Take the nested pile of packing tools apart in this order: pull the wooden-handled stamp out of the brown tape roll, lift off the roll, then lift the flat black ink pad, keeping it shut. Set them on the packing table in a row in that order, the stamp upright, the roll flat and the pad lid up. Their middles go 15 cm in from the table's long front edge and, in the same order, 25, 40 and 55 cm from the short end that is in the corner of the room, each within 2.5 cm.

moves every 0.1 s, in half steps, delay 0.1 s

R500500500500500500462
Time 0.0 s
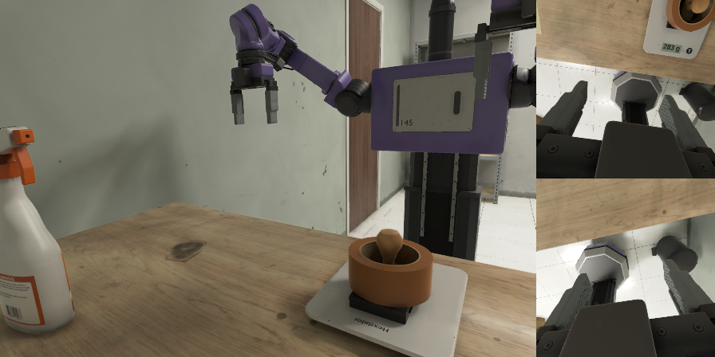C512 R492507442500600500422500563094e514450523 L583500352500600500422500563094e646432406

R504502490499498501500 L508500494
R514506474496496501500 L518500487
R526510447492492503500 L536500471
R539516421489488506500 L554500455
R550522396486484506500e500496436 L568500443
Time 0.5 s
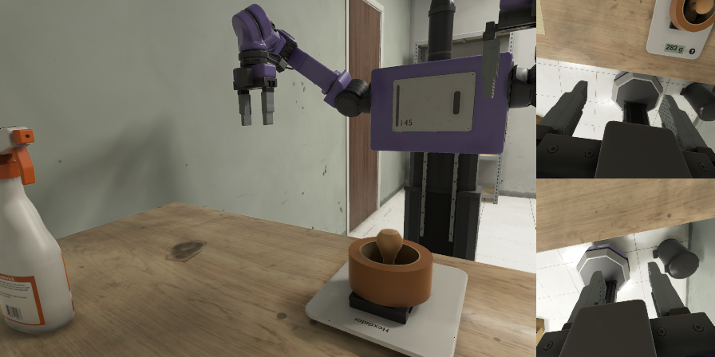C512 R494508438499600498421501561056e514449522 L586500350500600500422500563094e647431405

R557524380483482509500e501498424 L575500439
R562528371482480507500e503502416 L571500443
R564528367479480507500e507504412 L558500454
R565528366479480507500e512506409 L542500468
R567528364479480507500e515510406
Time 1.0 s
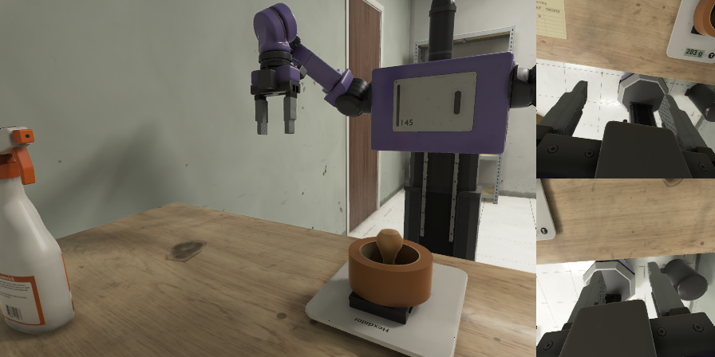C512 R504513416495599487414502551056e514449508 L598500340500600500422500563094e654432401

R567528364479478507500e519514405 L511500491
R567528364479478507500e522518405
R567528364478478509500e528520405
R567528364478480509500e531526405
R567528364478480509500e536530405
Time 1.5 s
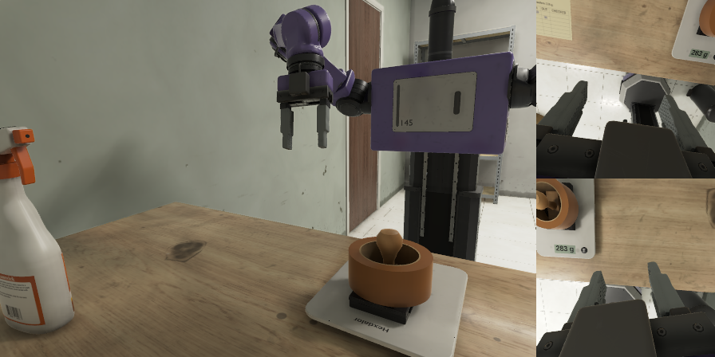C512 R516518390493596474408503538056e518451489 L600500338500600500422500563094e656432400

R568526366478480509500e539538402
R568528366478478509500
R567532367479478510500
R564542373480480509500
R557552383480480509500
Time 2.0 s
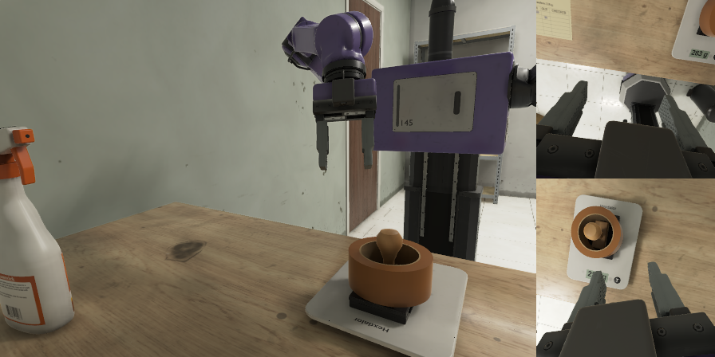C512 R528523368492592462404502527056e526458471 L600500338500600500422500563094e655432400

R548558404482484507500
R534556430485486505500
R520544456489490503500
hold
hold
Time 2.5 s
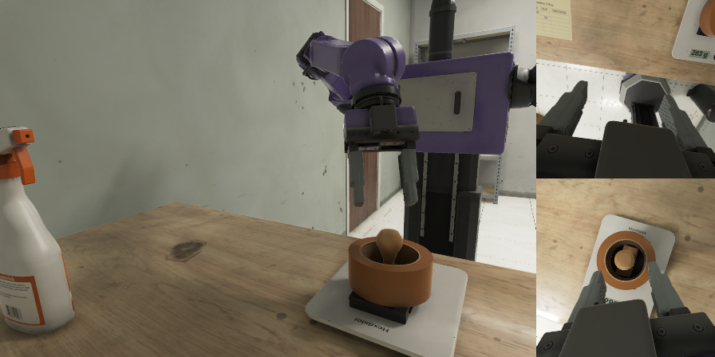C512 R537533350493587452401501516056e534468459 L600500338500600500422500563094e655432400

hold
hold
R501502499
R498512493
R497526486
R497542477e511542477
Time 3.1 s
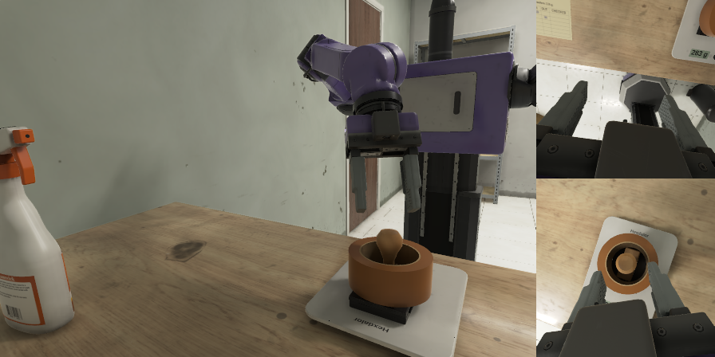C512 R537535349493587451401500515056e534469458 L600500338500600500422500563094e655432400

R495552470e516554471
R498550470e518556473
R495542476
R497528483
R498516490
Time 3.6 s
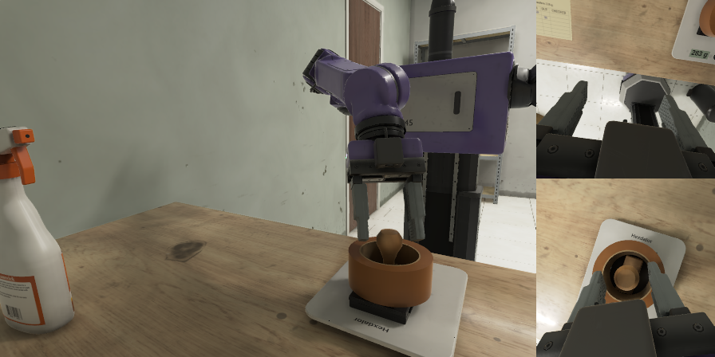C512 R536544344493587451401500515056e537478453 L600500338500600500422500563094e655432400

hold
R500504497
hold
R500500500500500500460
R500500500500500500460
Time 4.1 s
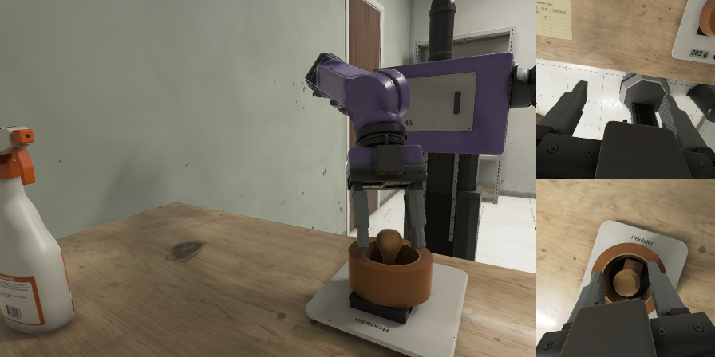C512 R536545343493587451401500515056e538481452 L600500338500600500422500563094e656432400

R500500500500500500460
R500500500500500500490
R500500500500500500490
R500500500500500500490
hold
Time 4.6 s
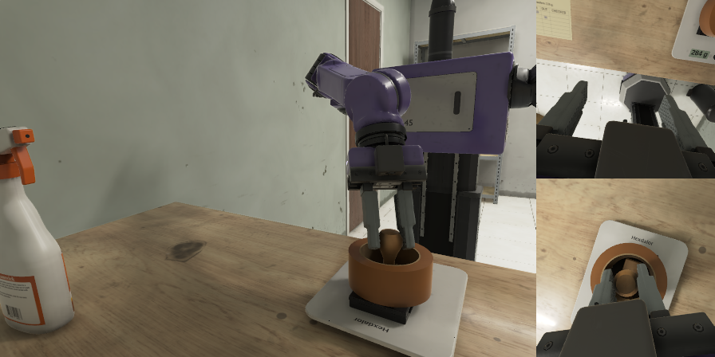C512 R536545343493587451401500515030e538481452 L600500338500600500422500563094e655432400

hold
hold
hold
R499484501
R499464501
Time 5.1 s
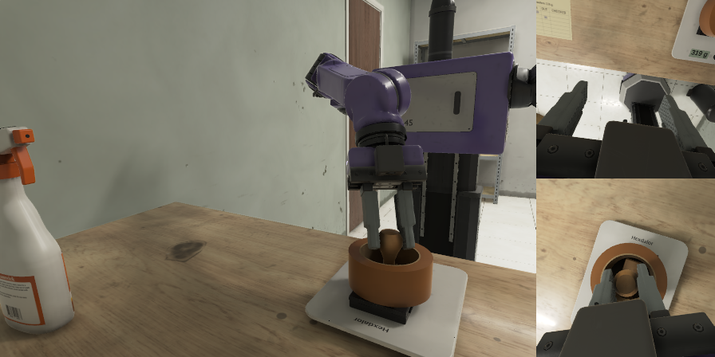C512 R536545343493587451401500515030e538481452 L600500338500600500422500563094e655432400

R500436500
R501418501
R501414501
R501422501
R500446500
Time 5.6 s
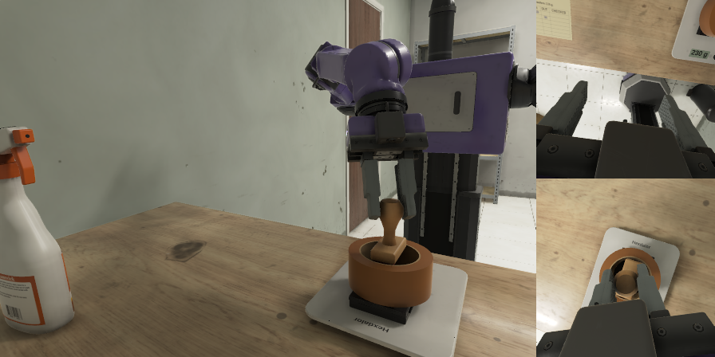C512 R536533343493587451401500515030e538476453 L600500338500600500422500563094e655432400

hold
hold
hold
hold
hold
R486500514
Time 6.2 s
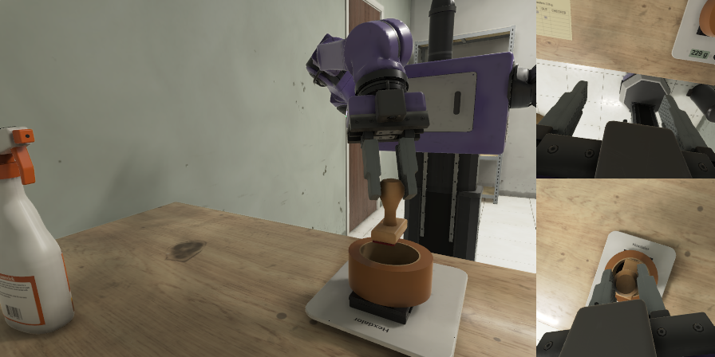C512 R536528343493587451401500515030e539473453 L600500338500600500422500563094e655432400

R470502532
R440504556e433470555
R418506579e415468571
R400506598e406468590
R390508608e407472599
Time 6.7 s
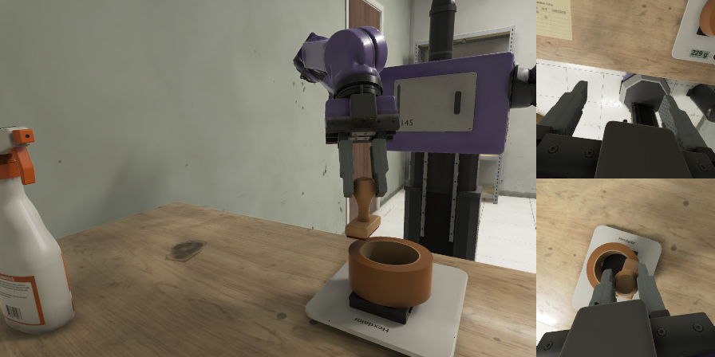C512 R527529351493587450401500515030e532470459 L600500338500600500422500563094e656432400

R388508611e413480605
R386510613e420488606
R386510613e427496608
R383510613e434504606
R383510613e441510607
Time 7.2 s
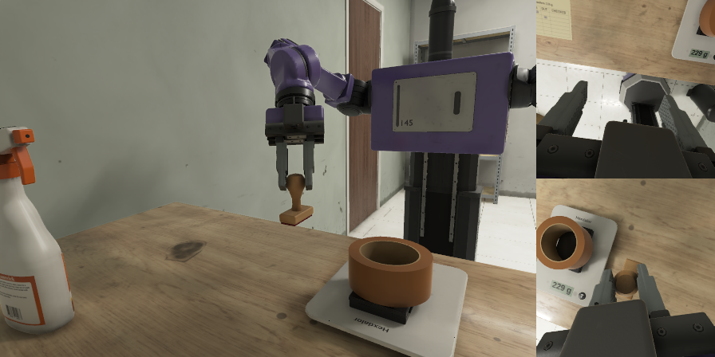C512 R506530371493586450401500515030e515466479 L600500338500600500422500563094e656432400

R383510613e448516606
R383510613e455522604
R383510613e462526603
R386510613e469528598
R385510611e475532592
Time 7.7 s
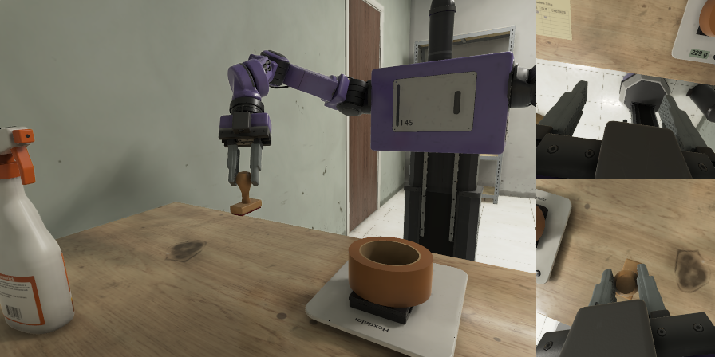C512 R484532392493587450401500515030e505469499 L600500338500600500422500563094e655432400

R386510613e480532587
R385510611e485536580
R383514613
R386522610
R397548598
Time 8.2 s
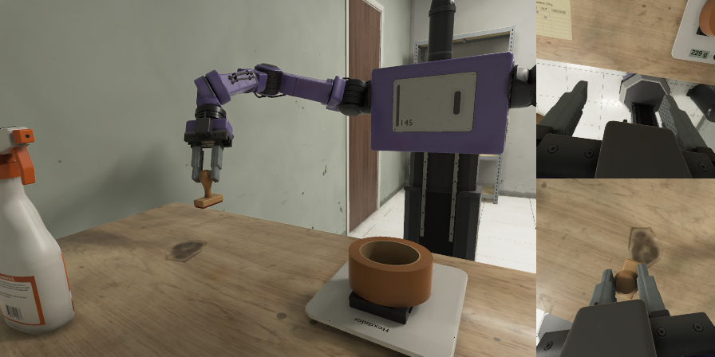C512 R462534413493587451401500515030e501475515 L600500338500600500422500563094e655432400

R414574584
R440590559
R464592535
R483574517
R494554506
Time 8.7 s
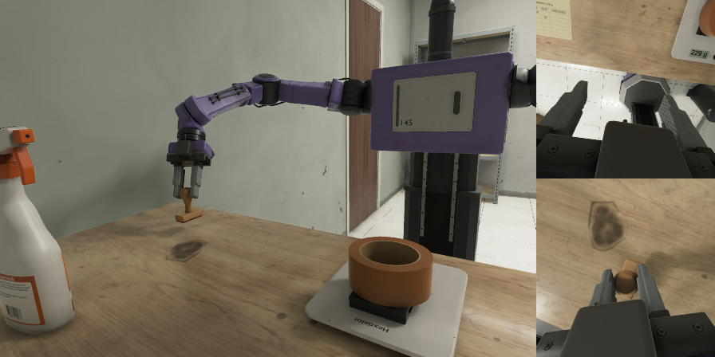C512 R448548427493587451401500515030e500482521 L600500338500600500422500563094e656432400

R500532503
R501518501499500501526
hold
hold
R500502500
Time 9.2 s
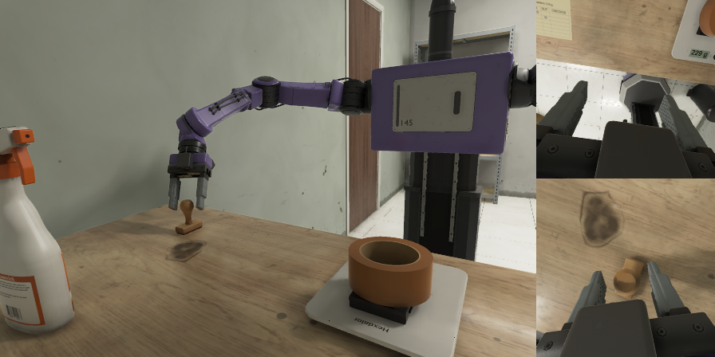C512 R448554427493586450401500515056e499484520 L600500338500600500422500563094e655432400

hold
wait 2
R500478500
R501452499500500500494
R506412494e503474508
R515388487e506468511
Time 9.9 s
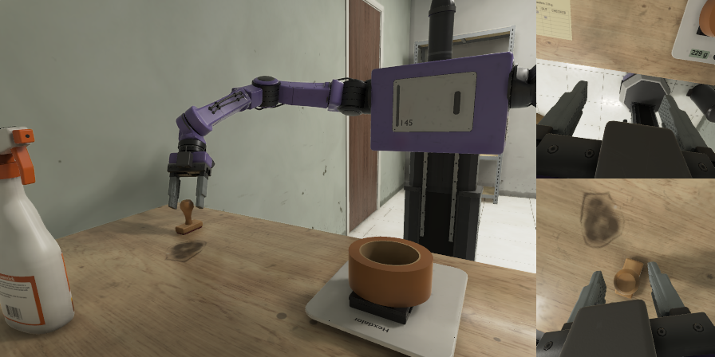C512 R448552427492586450401500515051e499484521 L600500338500600500422500563094e655432400

R539390462e507462498
R565410438e507460481
R589444413e506462462
R603472399e506466448
R611490393e509466436
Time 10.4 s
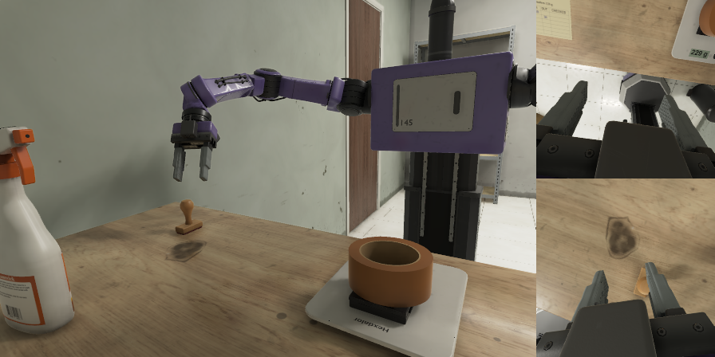C512 R455534420492586450401500515050e501477520 L600500338500600500422500563094e655432400

R612496392e511468428
R615498392e515470420
R615500392500500500500e520472413
R615500392e524476409
R614500390e529478403
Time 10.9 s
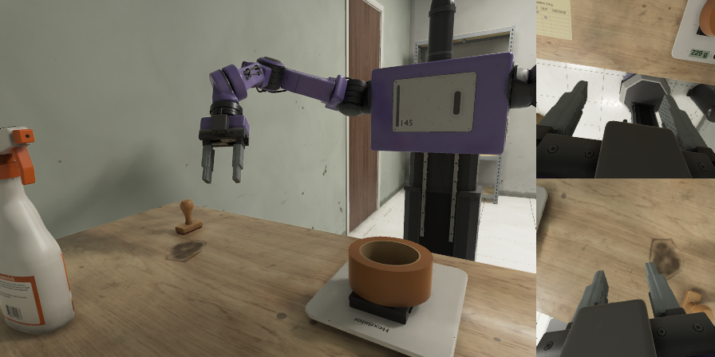C512 R476533399492587451401500515050e503471506 L600500338500600500422500563094e655432400

R614500390e536480399
R614500390e543484397
R615500392e550488396
R615500392e556496396
R615502392
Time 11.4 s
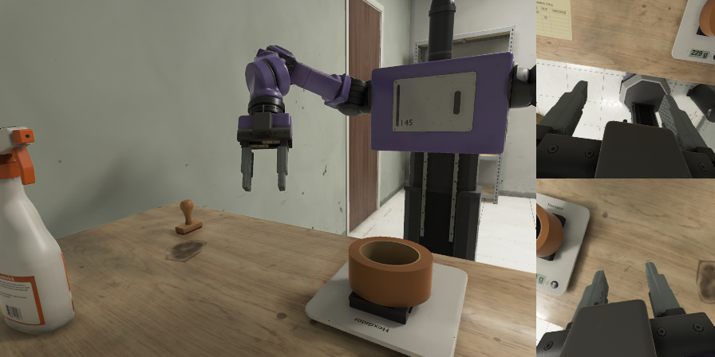C512 R498533378492587451401500515050e510467487 L600500338500600500422500563094e655432400

R614506390
R610518395
R604534400
R585546421
R561552442e546544441
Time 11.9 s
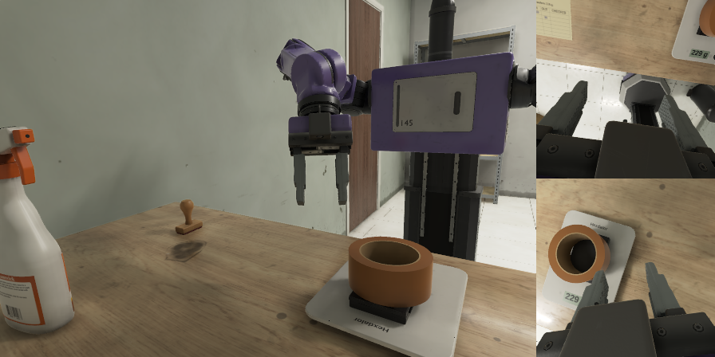C512 R519535358492587451401500515050e523469467 L600500338500600500422500563094e655432400

R535540467
hold
hold
hold
hold
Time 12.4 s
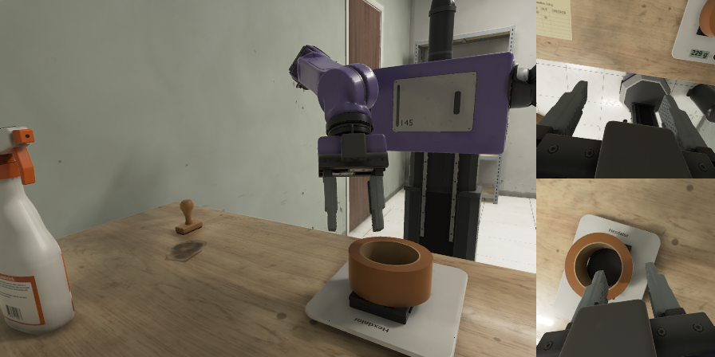C512 R527542351492587451401500515050e529475459 L600500338500600500422500563094e655432400

hold
R498512493
R497524486
R497542477
R495552470
R497552472
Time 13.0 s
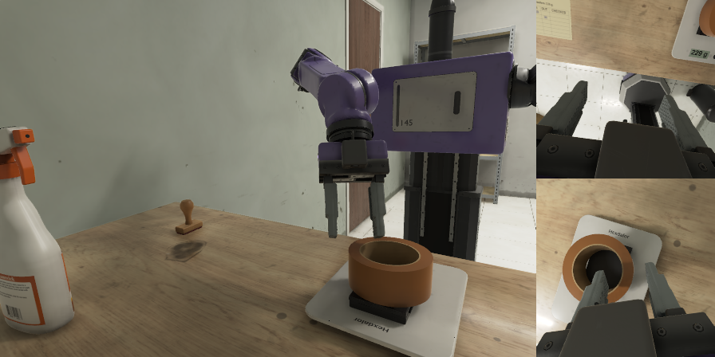C512 R526544349492587451401500515050e530477458 L600500338500600500422500563094e655432400

R497542475
R498528484
R498516490
hold
hold
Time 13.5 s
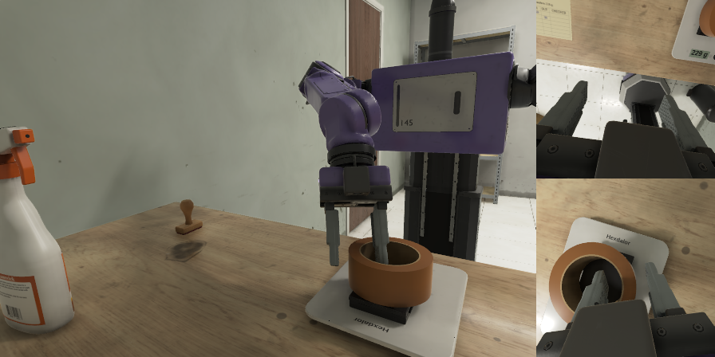C512 R526552345493587451401500515050e534485453 L600500338500600500422500563094e655432400

hold
R500500500500500500460
R500500500500500500460
R500500500500500500460
R500500500500500500478
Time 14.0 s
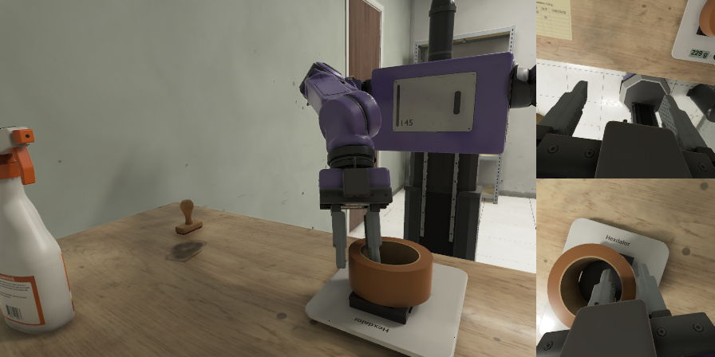C512 R526553344492587451401500515022e534486453 L600500338500600500422500563094e655432400

hold
hold
R500482500
R500464500
R500446500
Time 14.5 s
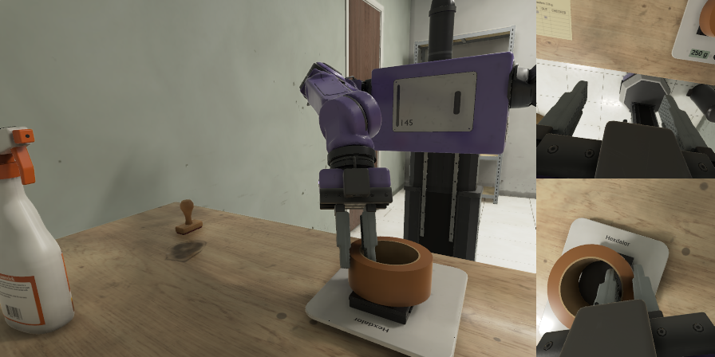C512 R526553344492587451401500515021e535486453 L600500338500600500422500563094e655432400

R501438501
R501450501
hold
hold
hold
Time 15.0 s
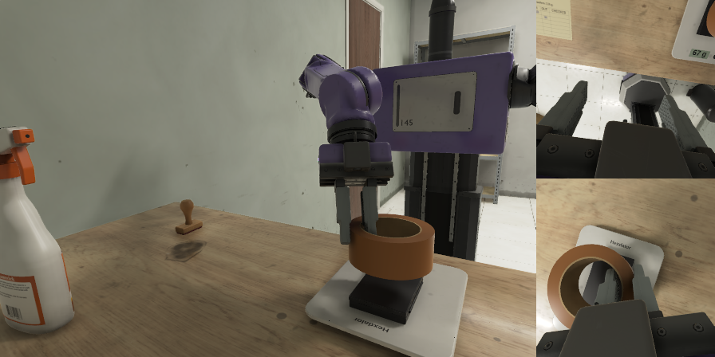C512 R526543344492587451401500515021e534481454 L600500338500600500422500563094e655432400

hold
hold
R488498516
R471498533e461484529
R445498561e435470554
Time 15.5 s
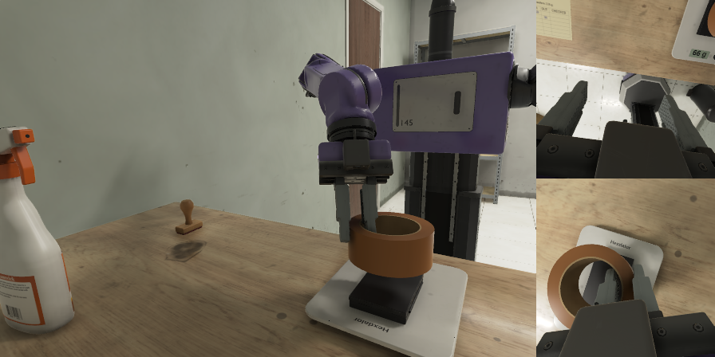C512 R525543345492587451401500515021e534481454 L600500338500600500422500563094e655432400

R424496582e418466574
R406496601e411464589
R398496612e411468601
R393498617e419474605
R393500617e426484609
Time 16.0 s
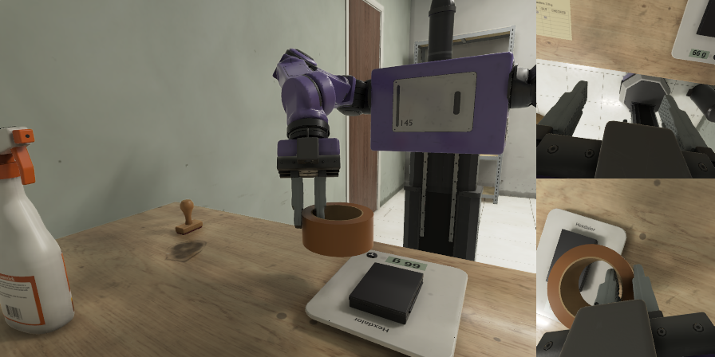C512 R510543361492586450401500515021e520474467 L600500338500600500422500563094e655432400

R392498618e433492607
R392500618e440500612
R391498620e447506610
R391500620e455510607
R391502617e462518605
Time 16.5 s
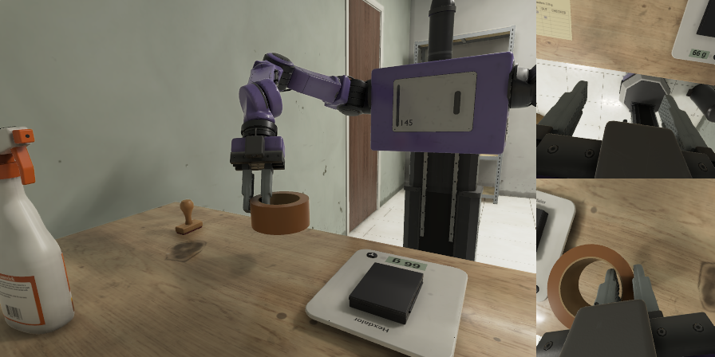C512 R489543383492586450401500515021e507472488 L600500338500600500422500563094e656432400

R393510614
R403538604
R417566589
R442586563
R467588537
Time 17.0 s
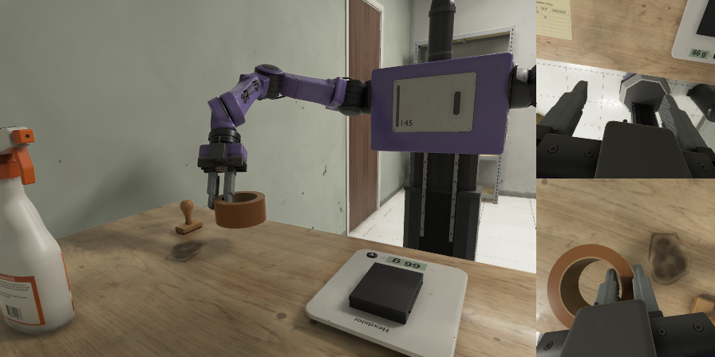C512 R471548403493586450401500515021e501477506 L600500338500600500422500563094e656433400

R485574519
R496554507
R500532503
R500518500500500500529
hold
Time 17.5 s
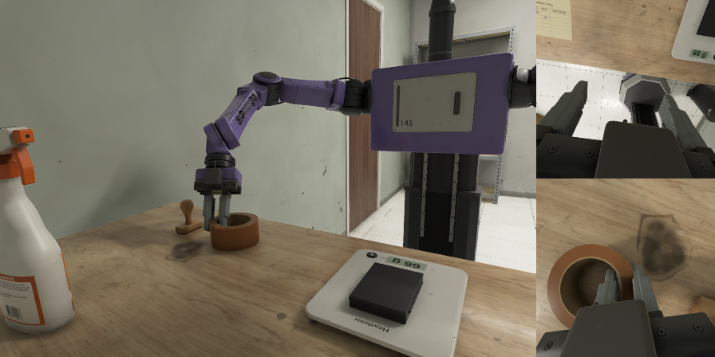C512 R468560406492587451401500515021e500482507 L600500338500600500422500563094e656433400

hold
hold
hold
hold
R501478501e499498510
R503454500500500500540
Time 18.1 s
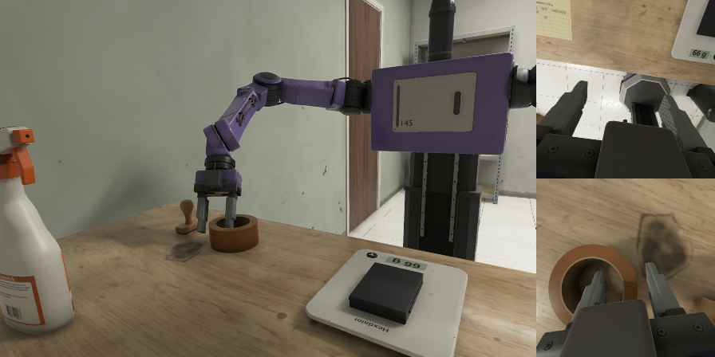C512 R468561406492587451401500515050e500483506 L600500338500600500422500563094e655433400

R506418497500500500540
R514396488500502500540
R540400467500506500513
R568422443500514500500e516448469
R592454425500518500500
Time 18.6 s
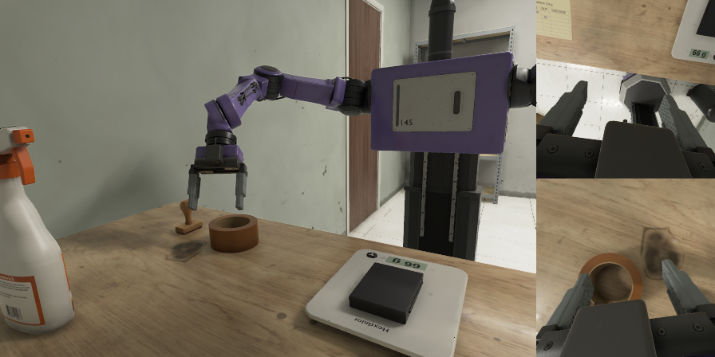C512 R471546404492586450401500516094e501478508 L600500338500600500422500563094e655432400

R606480413500522500500
R611494407500522500500
R614500407500524500500e548456399
R614502407500524500500e555464394
R616502409500524500500
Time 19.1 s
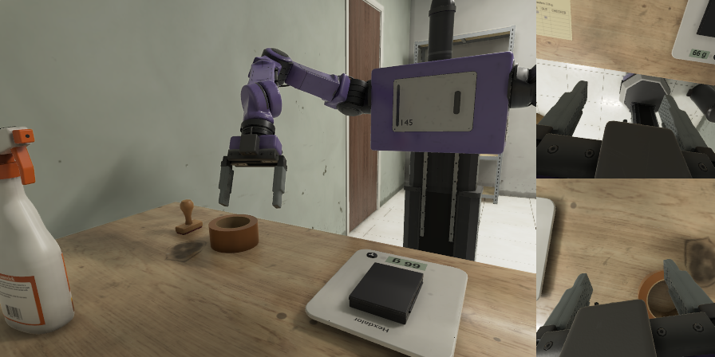C512 R488542389486587452404500529094e506468494 L600500338500600500422500563094e655432400

R616502406500522500500
R616504406500522500500
R616504406500522500500e586494394
R616504406499524499500e590506398
R616506409497524500500e593518401
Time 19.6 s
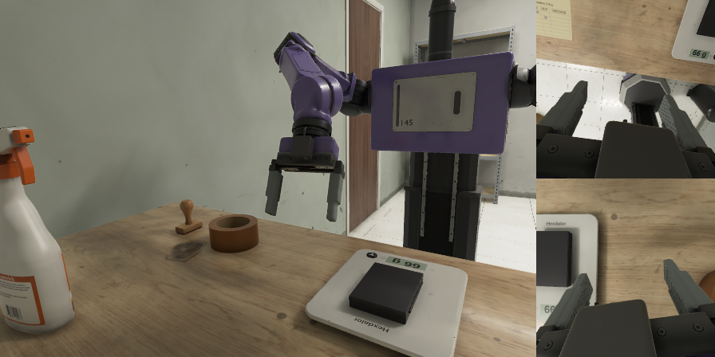C512 R512543369478587456410500544094e520463473 L600500338500600500422500563094e655432400

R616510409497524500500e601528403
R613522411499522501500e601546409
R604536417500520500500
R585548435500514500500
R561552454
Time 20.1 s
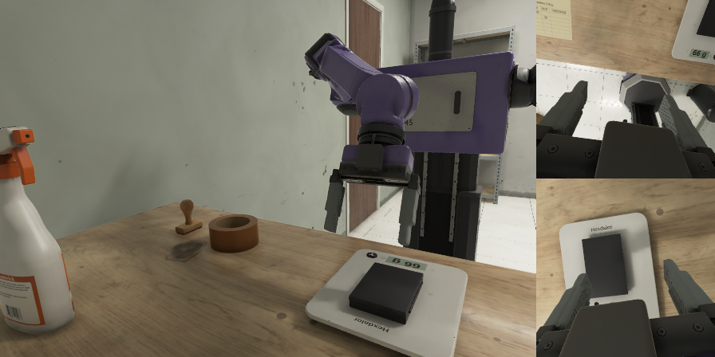C512 R533547353471587460418500557094e538470455 L600500338500600500422500563094e655432400

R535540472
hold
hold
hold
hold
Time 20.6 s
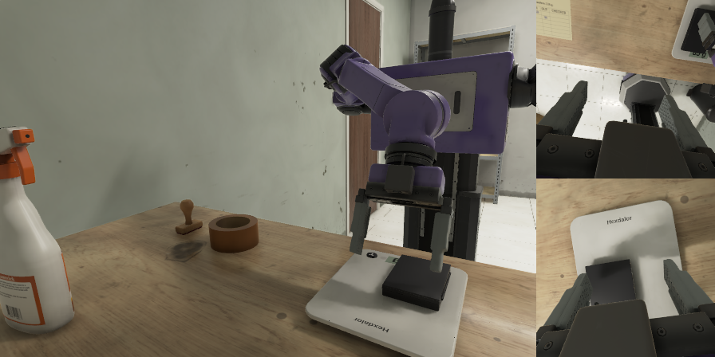C512 R539553348470587460419500559094e547478449 L600500338500600500422500563094e655432400

hold
R513500504503500497500
R529500511508502494500
R550502517514502488500
R564502523520502485500
R567502523520500485500
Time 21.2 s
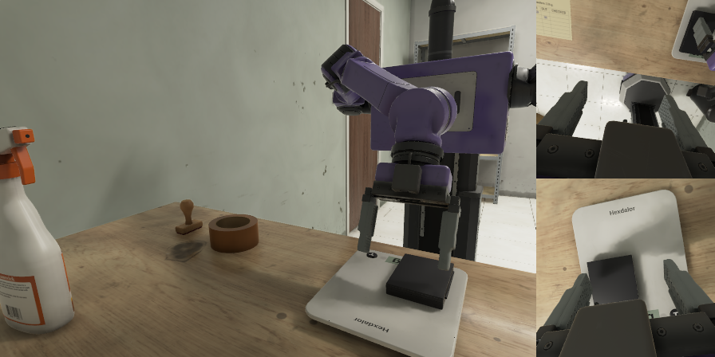C512 R543553349473589464420500560094e548478448 L600500338500600500422500563094e655432400

R558502520518500487500
R538502515
hold
R509500505503500497500
R501500501
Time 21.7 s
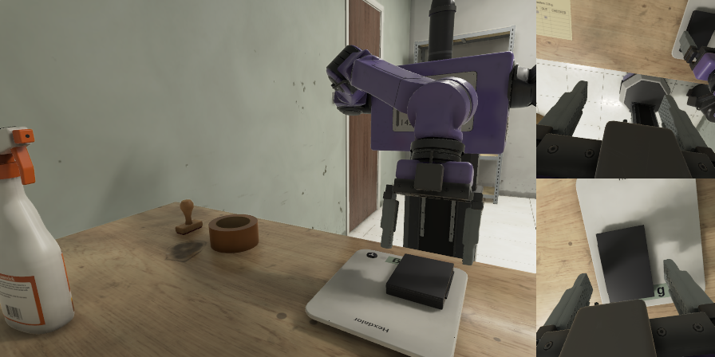C512 R552553352479594472420500560094e550479447 L600500338500600500422500563094e655432400

hold
R500500500
R500502500
R499516496
R494532492
R491542489
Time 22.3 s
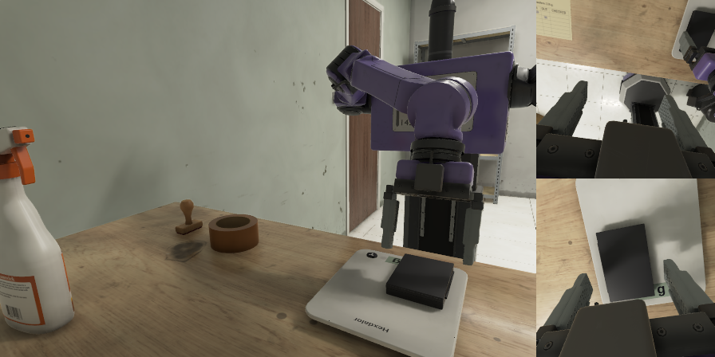C512 R552554352480594472420500560094e551479447 L600500338500600500422500563094e655432400

R490544487
R493534490
R494522494
hold
hold
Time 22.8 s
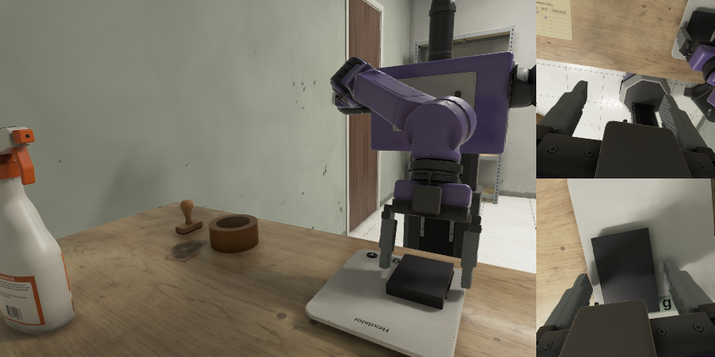C512 R550561350480594473420500560094e553486446 L600500338500600500422500563094e655432400

hold
R500500500500500500469
hold
hold
hold
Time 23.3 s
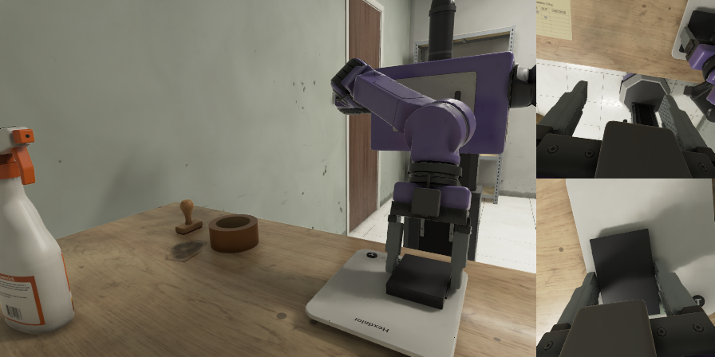C512 R550561350480594473420500560068e553486445 L600500338500600500422500563094e655432400

hold
R500500500500500500492
hold
hold
R500482500
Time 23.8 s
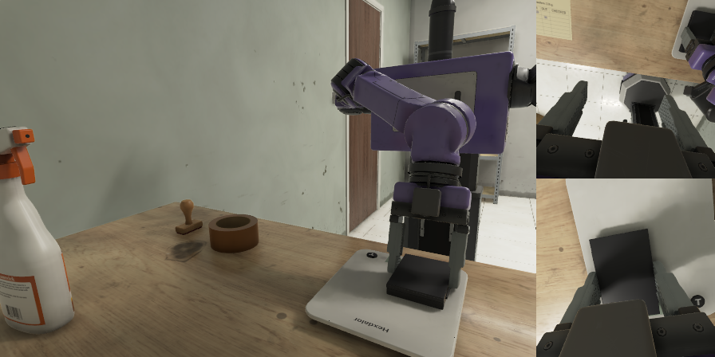C512 R550561350479594473420500560068e553486445 L600500338500600500422500563094e655432400

R500466500e493486502
R500446500
R500442500
R500452500
hold
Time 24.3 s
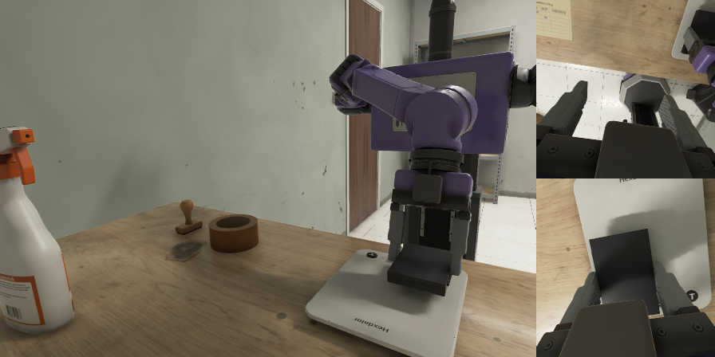C512 R550556350480594472420500560068e552483446 L600500338500600500422500563094e655432400

hold
hold
hold
R486498512
R471498525
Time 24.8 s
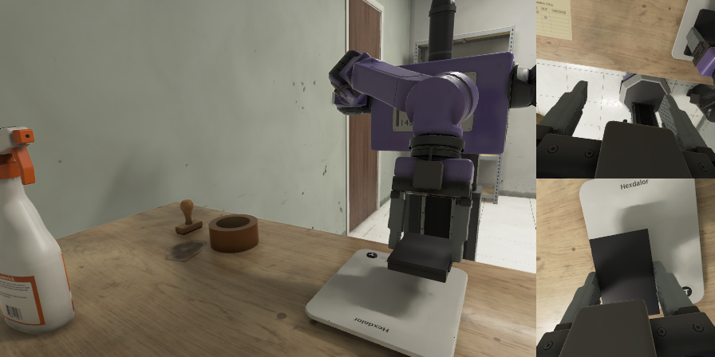C512 R550552350480594473420500560068e552482446 L600500338500600500422500563094e655432400

R443496545
R422496561e420448545
R402494575e409444557
R393494586e405448567
R389494590e408452573
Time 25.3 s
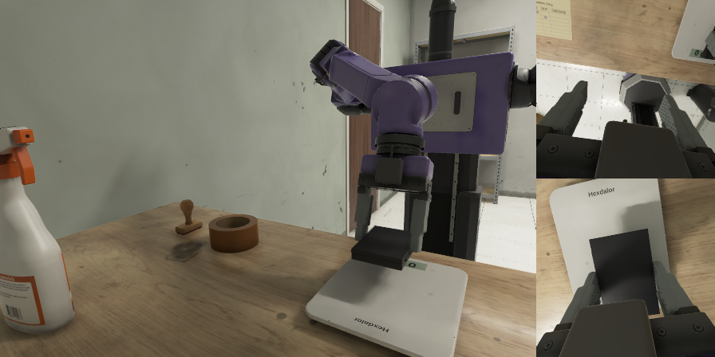C512 R540552358479594472420500560068e541474452 L600500338500600500422500563094e656432400

R387494591e414460578
R387498591e418470579
R389504590e425480578
R400528581e436496566
R415556568e449514548
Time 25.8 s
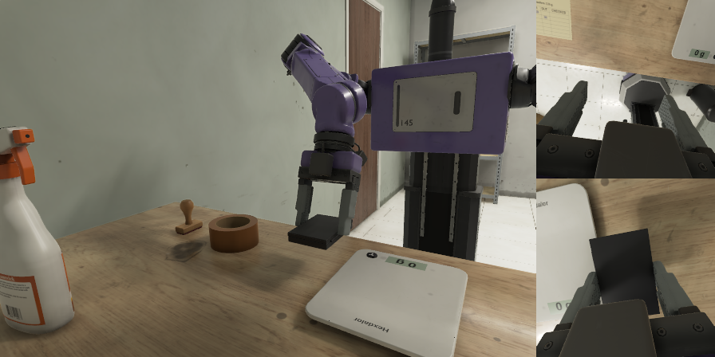C512 R517551376480594472420500560068e525466467 L600500338500600500422500563094e656432400

R443572548e467526523
R467574526e482530505
R486562512e493528493
R496544504e498522490
R500528503
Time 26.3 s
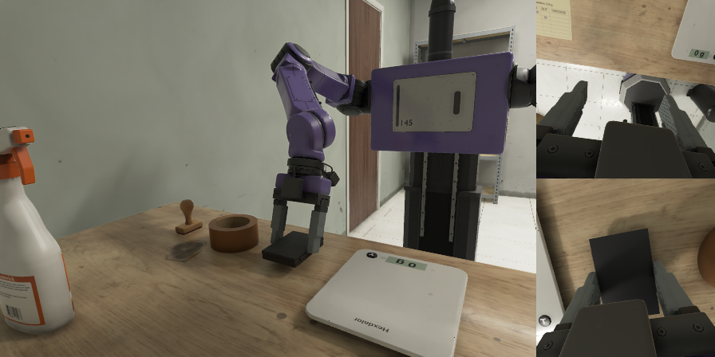C512 R507563383480594473420500560068e518470472 L600500338500600500422500563094e656432400

R501516501500500500526
hold
R500504500
hold
hold
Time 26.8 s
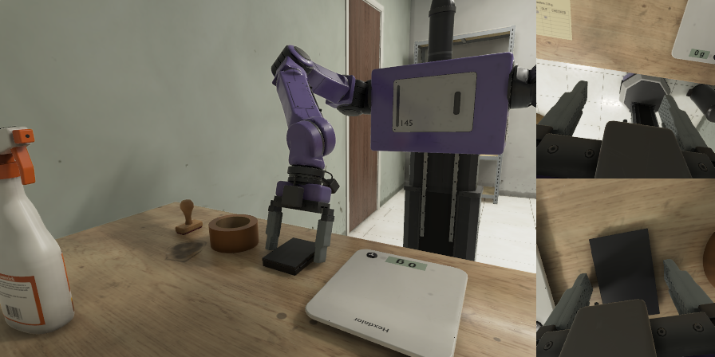C512 R508566384480594473420500560094e518472471 L600500338500600500422500563094e655432400

hold
R500480500
R500456500
R501420501
R504392507e499446533
R513378518e499436544
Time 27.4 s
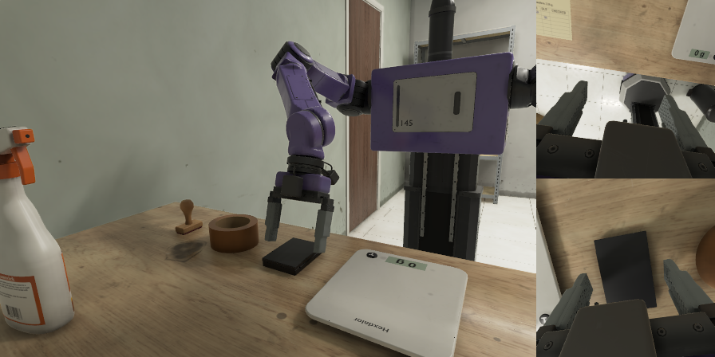C512 R507559384480594473420500560094e518469472 L600500338500600500422500563094e655433400

R523376531e500432552
R529396539
R529420539
R522452529
hold
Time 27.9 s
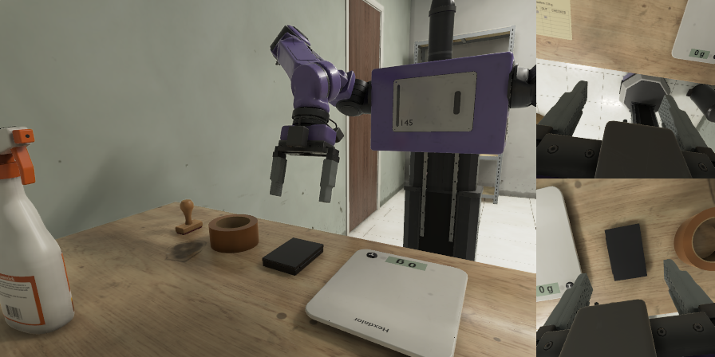C512 R512539389479594472420500560094e518457481 L600500338500600500422500563094e655432400

L500500500
hold
hold
hold
hold
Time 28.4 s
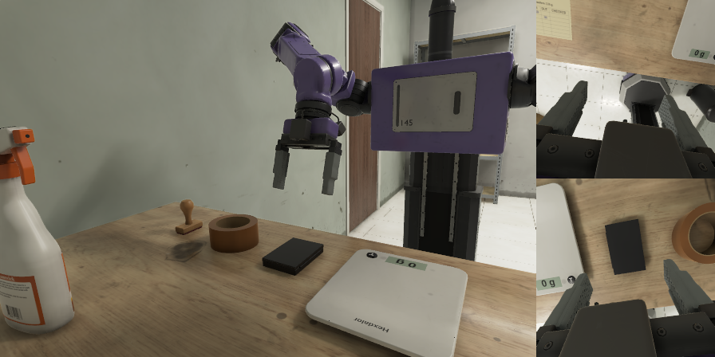C512 R513537390480594473420500560094e518455483 L600500338500600500422500563094e656432400

hold
hold
hold
hold
hold
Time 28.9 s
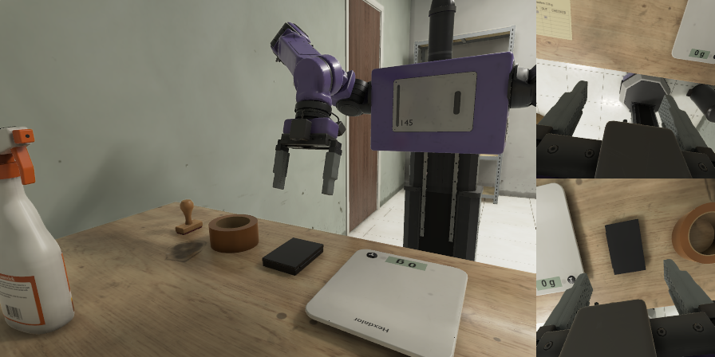C512 R513537390480594473420500560094e518455483 L600500338500600500422500563094e656432400

done
